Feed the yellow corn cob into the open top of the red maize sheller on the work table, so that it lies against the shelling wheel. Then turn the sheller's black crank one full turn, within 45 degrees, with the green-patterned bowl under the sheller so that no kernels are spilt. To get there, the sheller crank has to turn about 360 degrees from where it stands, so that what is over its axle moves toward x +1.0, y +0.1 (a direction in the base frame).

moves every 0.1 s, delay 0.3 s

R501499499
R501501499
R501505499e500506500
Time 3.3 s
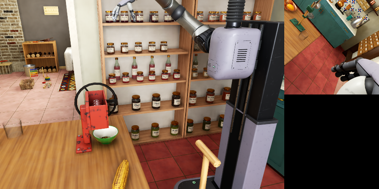C522 R478511527500600500402500482081t513490603i518589604m503590605r489590602e552502574

R500512499e500513500
R500520499e500521500
R500526499e500526501
R501532498e501529502
R501531499e501529502
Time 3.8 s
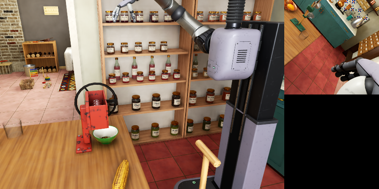C522 R478513527500600500402500482081t513490603i518589604m503590605r489590602e552504574

R501528499e500528501
R500525499e500527500
R500526499e500527500
R500527499e500527500
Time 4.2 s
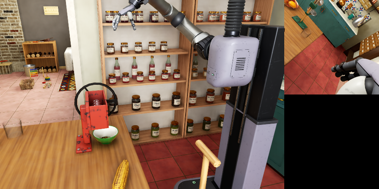C522 R478523527500600500402500482081t513490603i518589604m503590605r489590602e552513575

R501527499e500528501
R501525499e500527500
R501525499e500527500
R501526499e500527500
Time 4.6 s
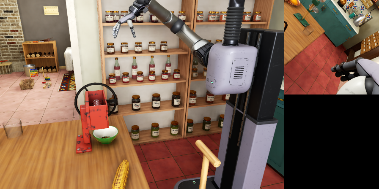C522 R478532527500600500402500482081t513490603i518589604m503590605r489590602e552522575

R501526499e500527500
R500526499e500527500
R500526499e500527500
R500525499e500527500
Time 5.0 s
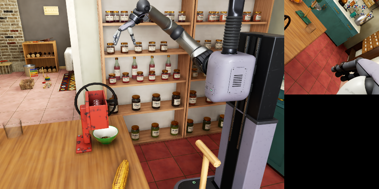C522 R478541527500600500402500482081t513490603i518589604m503590605r489590602e552531575

R501525499e500526500
R501521499e500524499
R501516499e500520498
hold
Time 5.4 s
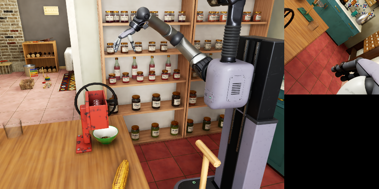C522 R478550527500600500402500482081t513490603i518589604m503590605r489590602e552540575

hold
hold
hold
hold
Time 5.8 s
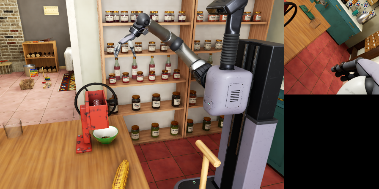C522 R478556528500600500402500482081t513490603i518589604m503590605r489590602e552547574

R502502490t500503501i500497501m500497500r500497500
R504503479499500500500t500505501i500495501m500495500r500495500
R507505463498501501500m500495500r500495500
R509506451497502501500t500505500i500495500m500495500r500495500
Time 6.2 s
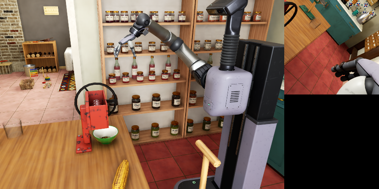C522 R478556527500600500402500482081t513490603i518589604m503590605r489590602e552547574

R511508440496502502500t500505500i500495500m500495500r500495500
R513509433496502501500t500505501i500498500m500499500e488484479
R514510430495502502500t500518501i500491501m500494500e486483475
R514511429494503502500t500506500i500497500m500498500e485483471
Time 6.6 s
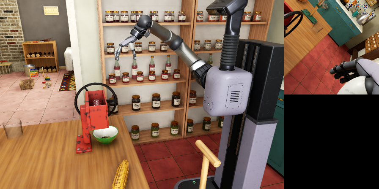C522 R480558516499600497401499484075t513496604i518582605m503583605r490583602e551545572

R514511429493503502500t500513500i500492501m500495500e486481468
R514511429493503502500t500491499i500504499m500501500e486481464
R514510429492503502500e487481460
R514510429492503503500e488482457
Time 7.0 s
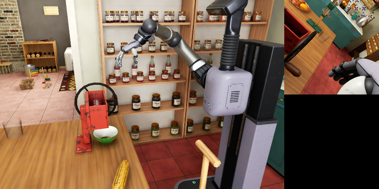C522 R484561492497600492401496487057t513508605i518576606m503579605r490581602e546539564

R514510429492504503500e489483453
R514510429492504503500e490485450
R513510429492504503500e491487447
R513512429492503502500e493491444
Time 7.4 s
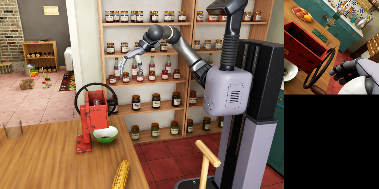C522 R488565469494598484401492491067t513500605i518579605m503580605r490581602e542532551

R511514430492503502500e494494442
R510517430492503502500e495499440
R506521431492504503500e495504439
R503525432492504503500e496511439
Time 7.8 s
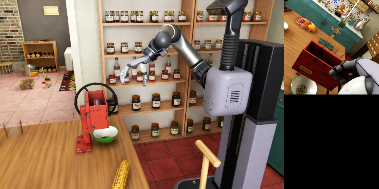C522 R493568445490596476401489496068t513499605i518580605m503580605r490581602e539528533

R498532436492503503500e496517440
R493537439492503503500e496523442
R489543445493503503500e495529445
R486547449494503502500
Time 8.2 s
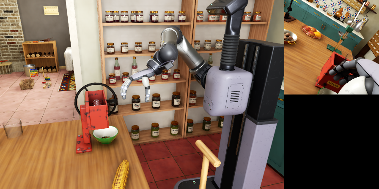C522 R494575421486594468401486502068t513499604i518580605m503580605r490581602e537528512

R484554456494503502500
R484558464495502502500e494542460
R485559474495502502500e489546471
R488556483496501502500e486546482
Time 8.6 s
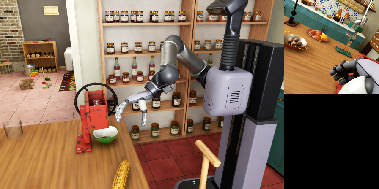C522 R490590402483591461401484506068t513499604i518580605m503580605r490581602e536537493

R491546491e486541490
R494534496e490530495
R497519499
R499509500
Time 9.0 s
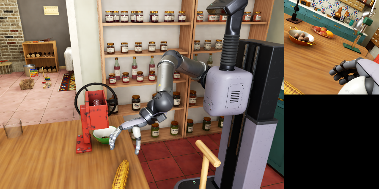C522 R486609393481588457402483509069t513499604i518580605m503580605r490581602e533552482

hold
hold
hold
hold
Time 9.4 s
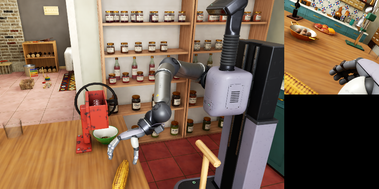C522 R484616393480588456402482509069t513499604i518580605m503580605r490581602e530560481

hold
hold
R501498500
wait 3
R500505501t500504500i500494500m500496500r500496500
R500511501t500505500m500495500r500495500e496510500
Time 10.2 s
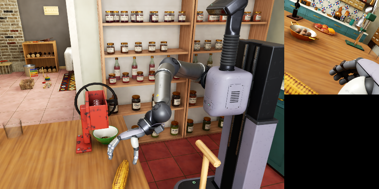C522 R484616393480588456402482509069t513499604i518580605m503580605r490581602e530560481

R500518501t500505500i500494500m500495500r500495500e493517502
R500522501500501500500t500505500i500494500m500495500r500495500
R501522500t500505500i500494500m500495500r500495500
R501520500t500505500i500494500m500495500r500495500e497516499
R501514500t500504500i500494500m500495500r500495500e496515501
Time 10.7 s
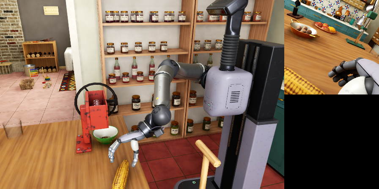C522 R484620393480588457402482509058t513504605i518573605m503575605r490576602e529562481

R500509501t500504500i500495500m500495500r500495500e495514502
Rt500504500i500495500m500495500r500495500
R501501500t500504500i500495500m500495500r500495500
Rt500504500i500496500m500495500r500495500
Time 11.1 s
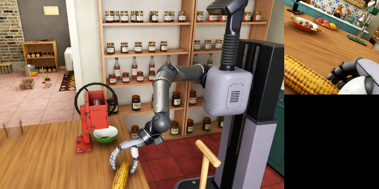C522 R484626393480588457402482510046t513509605i518566605m504569605r490570602e528568480

Rt500504500i500496500m500495500r500495500
Rt500504500i500496500m500495500r500495500
Rt500504500i500496500m500495500r500495500
Rt500505500i500498500m500495500r500495500
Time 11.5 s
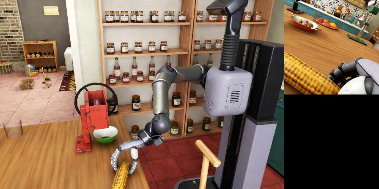C522 R484627393480588457402482510036t513513605i517560605m504563605r490564602e527570481

Rt500499500i500501500m500495500r500495500
Rt500499500m500495500r500495500
Rt500510498i500494499m500498499r500495500
R500496500t502530491i500484496m500494497
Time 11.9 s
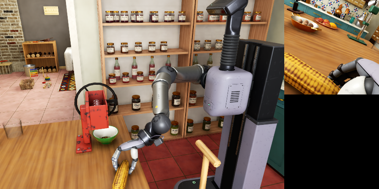C522 R484627393480588457402482510030t513516605i518559605m504558605r490558602e527570481

R500489501t505544480i499476491m500490495r500494498
R499478503t505545477i499475489m500488494r501492497
R499465506500499500500t505544477i499473488m501486494r501492497
R497452509500498499500r501494498
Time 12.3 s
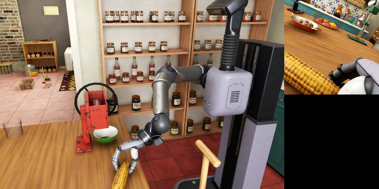C522 R484627393480588457402483510026t513518604i518557605m503556605r490554603e527570481

R494442513500496498500m501486495r500496499
R492435516501495497500e495470527
R490432519501493497500e495472530
R489431521501493497500e496475529
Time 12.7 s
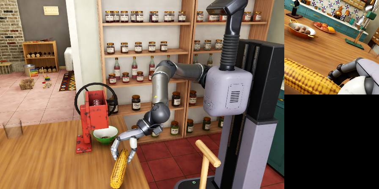C522 R483615395481588457402483509025t513519604i519556605m504556604r490550601e527564484

R488431521501492496500e498477527
R487432522501491496500e499480523
R486433523502491496500e501483519
R484437528502491496500e501486519
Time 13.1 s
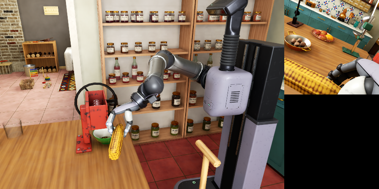C522 R480593401487589457401487501025t512519604i519556605m504556605r489551602e525554493

R481442534502491496500e499490519
R476452543501491495500
R472466551501491496500
R469482557501492496500
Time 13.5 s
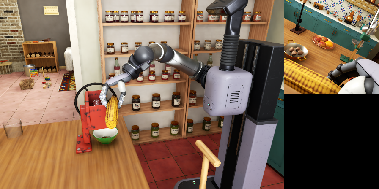C522 R475572409496591458401492491025t512519604i519556605m504556605r489551602e525548500

R467495560501492497500
R468505558501493497500e489514535
R471512553501495498500e489516532
R477515543501497498500e492516527
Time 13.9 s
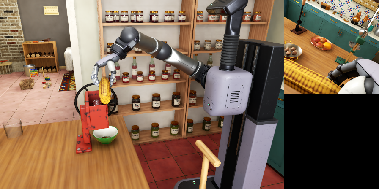C522 R466561426505591459402497481025t512519604i519556605m504556605r489551602e524546509

R483514532t507543477i498473488r501495498
R490510520
R496505510
hold
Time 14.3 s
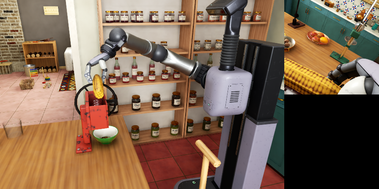C522 R456565443510591461403500475025t512519604i519556605m504556605r489551602e520551521

hold
hold
hold
hold
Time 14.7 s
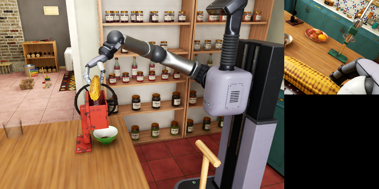C522 R454567447510591461403500475024t516519604i516557605m503555604r490548601e519553524

Rt502543477r500498500
R502498498
hold
Rt502543477r500500499
Rm500488496r500501500
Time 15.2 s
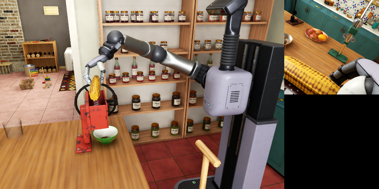C522 R454567447510591461403500475024t516519604i516557605m503555604r490548601e519553524

hold
Rt502543477m501487495r500496499
R502499499
R502502498501497501500
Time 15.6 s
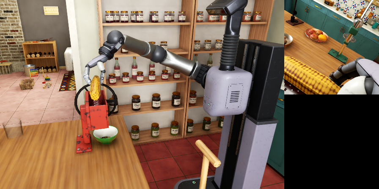C522 R454567447510591461403500475024t514520604i516557605m503555605r490550602e519553524

R501507497502495501500i501472487r501498499
R501514496503493501500
R501519496504494501500
R501522497503495501500r500495498
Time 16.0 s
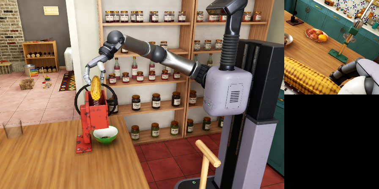C522 R454567447510592461403500475024t513520604i516557605m504555605r489549602e519553524

R501521499
R501517500
R501511500
hold
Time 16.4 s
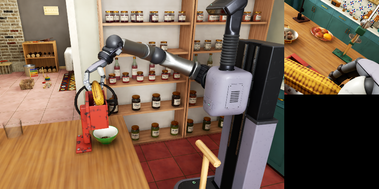C522 R454573446512593466405500468024t512520604i517557605m504556605r490551602e518555523

hold
hold
hold
Rt502524492i500485495m500493497r501498499
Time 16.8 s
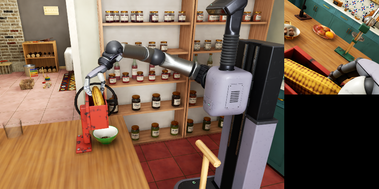C522 R454578446512593466406500466024t512520604i517557605m504556605r489550602e518557525

R501497500t499500500i500499500m500499500r500499500
R501491501t500499500i500501500m500501500r500502500
R501483503t500498499i500503500m500503500r500503500e501497497
R502472507500499501500t500498499i500504500m500504500r500505500e503493499
R504465514500498501500t501494500i500508500m500508500r500510500e504491504
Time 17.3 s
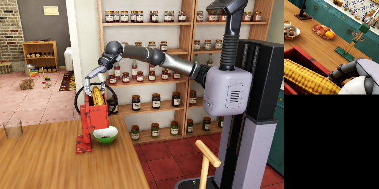C522 R454578446512593466406500467028t512517605i518557605m504556605r489551602e518557525

R510466528499497502500t501494500r500510500
R517473541498497502500t501497501i500504500r500512499
R524485553497496503500t500501500r500506500
R528495558497495502500
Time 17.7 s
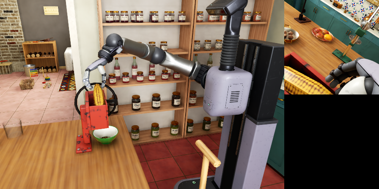C522 R455569449512593466406499465038t512513604i518563605m504562605r489558602e519555525

R527508559498494502500t500502500e519518567
R523520556498494502500e521525562
R514536547498494502500e519531552
R506548535498495502500e516531540
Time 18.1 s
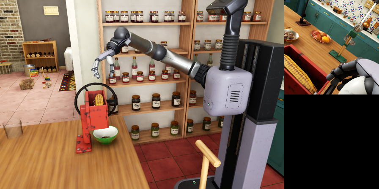C522 R462565466511593464408495461042t512512604i518566605m504566605r489566602e522554542

R502556516498496502500e511529527
R502557501e506525516
R504552490
R505545485
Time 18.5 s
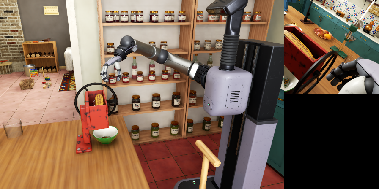C522 R466577481510592462411491456041t512513604i518566605m504566605r489566602e529563561

R505540484
R505536484500499500500
R504530486
R504523489
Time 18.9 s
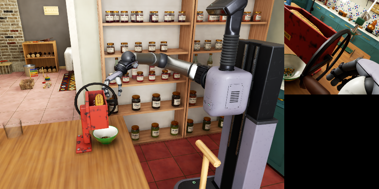C522 R467594479510592461411490455041t512513604i518566605m504566605r489566602e530570564

R502513493
hold
hold
hold
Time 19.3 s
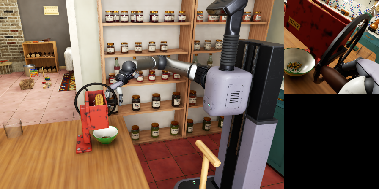C522 R468604475510591461412490454041t512513604i518566605m504566605r489566602e529573563

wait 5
Rt500505500i500495500m500495500r500495500
hold
Rt500505500i500495500m500495500r500495500
Rt500504500i500495500m500495500r500495500
Rt500504500i500495500m500495500r500495500
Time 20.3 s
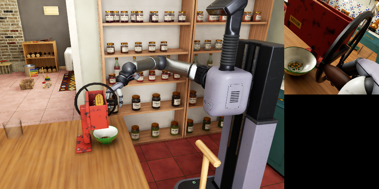C522 R468605474510591461412490454039t512513604i518565605m504565605r489565602e528573563

Rt500504500i500494500m500495500r500494500
Rt500504500i500494500m499495500r500494500
Rt500504500i500494500m499495500r500494500
Rt500504500i500494500m500495500r500494500
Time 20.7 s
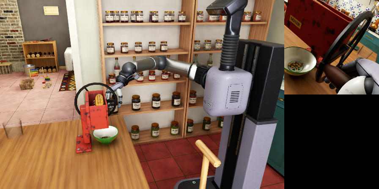C522 R468605474510591461412490454027t513519604i517558605m504558605r489559602e528573563

Rt500504500i500494500m500495500r500494500
Rt500504500i500494500m500495500r500494500
Rt500505500i500494500m500495500r501494500
Rt500505500i500494500m500495500r501494500
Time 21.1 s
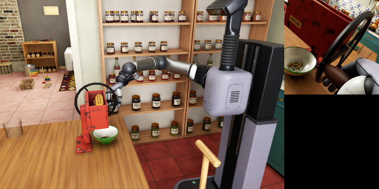C522 R468605474510591461412490454016t513523605i517551606m503552605r489552602e528573563

Rt500505500m500494500
Rt500505500
Rt500505500
R501496500t500505500
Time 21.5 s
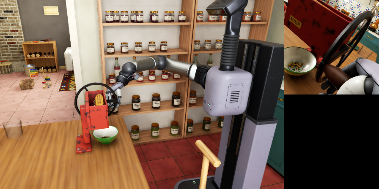C522 R468605474510591461412490454005t513528605i518545606m503546606r490545603e528573563

R501491500t501516494i499489496m501495498r500496500
R500483499t504530482i498480489m501491494e499497498
R498476498500500501500t507539471i497472483m501487492e499496498
R494467498499500502500t506535474i497472482
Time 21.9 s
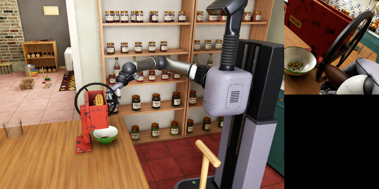C522 R468605474510591461412490454000t513533605i518543606m503542605r490542602e528573563

R488460496499500503500t507533476
R479456494499500504500t507532477
R470456492499500505500i497476485
R461461490498500506500t508534475i497477486
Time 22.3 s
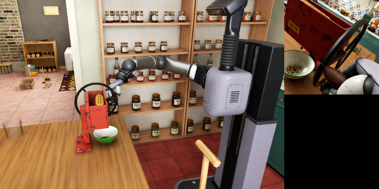C522 R468600474510592461412490454000t512540602i518540605m504538603r490538603e528572562

R455469488498500507500
R451476488498499507500i497477485e482499465
R449485487498499507500
R448496487498499507500
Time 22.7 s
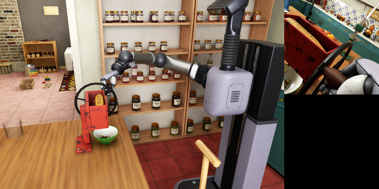C522 R461588472505591460412485455000t512539602i518539604m504538603r490538603e525568557

R449505487498500507500i497479486
R451515488499500507500
R453524489499500506500
R458534490499499505500
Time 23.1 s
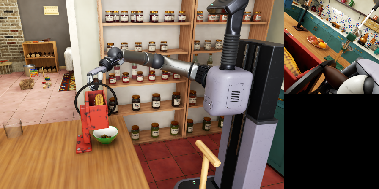C522 R445582468497590457414476455000t511539602i518537604m504538603r490538603e520568546

R464541491499499504500
R473549493
R481552496500500501500
R491556498
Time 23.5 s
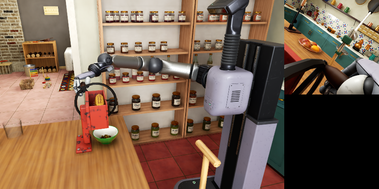C522 R431588464489589455416468456000t512539601i518537604m504538603r490538603e515572534

R501557501500500500500e501532509
R513559503500499500500e503532523
R525557506499499502500e508530539
R537548509499500505500e512520551
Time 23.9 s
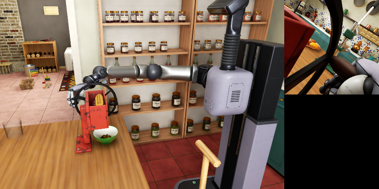C522 R424601463485588454418464456000t512540601i518537604m504538603r490538603e514578527

R546537512e515512556
R553525513497501504500
R557513514497500502500
R558501514498500500500t507529477
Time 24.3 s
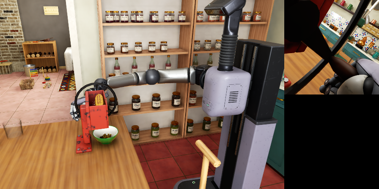C522 R427619464489589456417467455000t512542601i518539604m504538604r490538603e515586534

R555493513500500497500t507529477m501489493
R551486512501500493500
R548478511502500491500e517488529
R544470510503500490500i496475484e514487523
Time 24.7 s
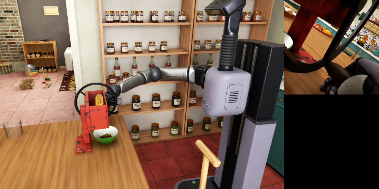C522 R443627468490589456416468455000t512544600i518541605m504539604r490538603e521586551

R540462509503500489500
R533457507502499491500i496475485
R525455504501499493500
R517457502501499496500
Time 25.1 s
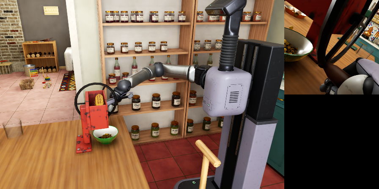C522 R458623472500591458413479455000t512544600i518540605m503538604r490538603e526582560

R510462501i496474484
R505471500
R502477500
hold
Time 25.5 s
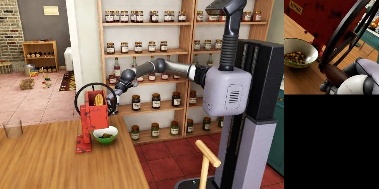C522 R467612474510592461411490455000t512544600i518541605m503538604r490538603e528576563

hold
hold
hold
hold
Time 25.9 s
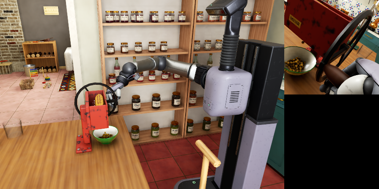C522 R468605474510591461411490455000t512544600i518540605m503538604r490538603e528574563

hold
hold
hold
hold
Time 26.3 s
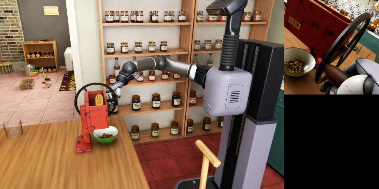C522 R468604474510591461411490455000t512544600i518540605m503538604r490538603e528573563

R500497501t506527480i497478486m501491494
R500502501t503513493i498489495m501496498
R499502506t500499500i500501500m500501500
R497502512t500499500i500502500m500502500r500502500
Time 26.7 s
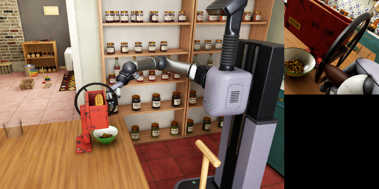C522 R468604474510591461411490455000t512544600i518540605m503538604r490538603e528573563

R495500522t499498500i500502500m499503500r500504500e507507510
R493497529t499497500i500502499m500504500r500505500
R492486532t499486502i500508499m500510501r500512501
R493473530t499475504i500516500m499520502r500521501
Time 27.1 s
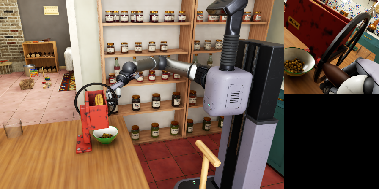C522 R468604476509591461412489455000t513541601i519544606m504539604r490538602e529574564

R495463524t499468504i500521500m500524502r500523500
R497460517t500478502i499518500r500516499
R498466511m500513500r500510499
R499474507t501495500r500506499
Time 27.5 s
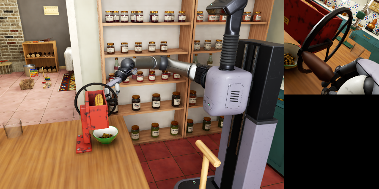C522 R465600486509591461412490454006t512532602i519551605m503548605r490550603e532574568

R500484503i499502500
hold
hold
hold
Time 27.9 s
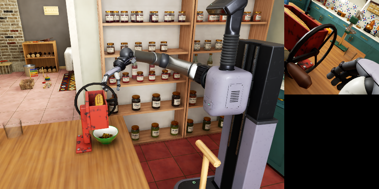C522 R464588491510591461412490454046t512510604i518569605m503568605r490568602e533570568

hold
hold
hold
hold
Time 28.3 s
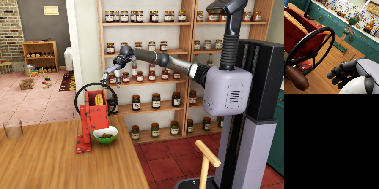C522 R464586491510592461412490454048t513509604i518570605m503570605r490570602e533570568

hold
hold
hold
hold
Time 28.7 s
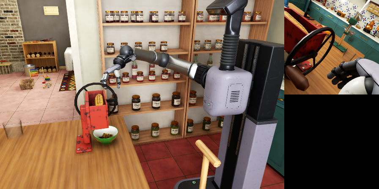C522 R464587491510592461412490454048t513509604i518570605m503570605r490570602e533570568

hold
hold
hold
hold
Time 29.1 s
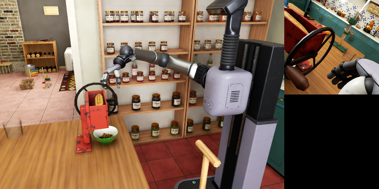C522 R464587491510592461412490454048t513509604i518570605m503570605r490570602e533570568

done
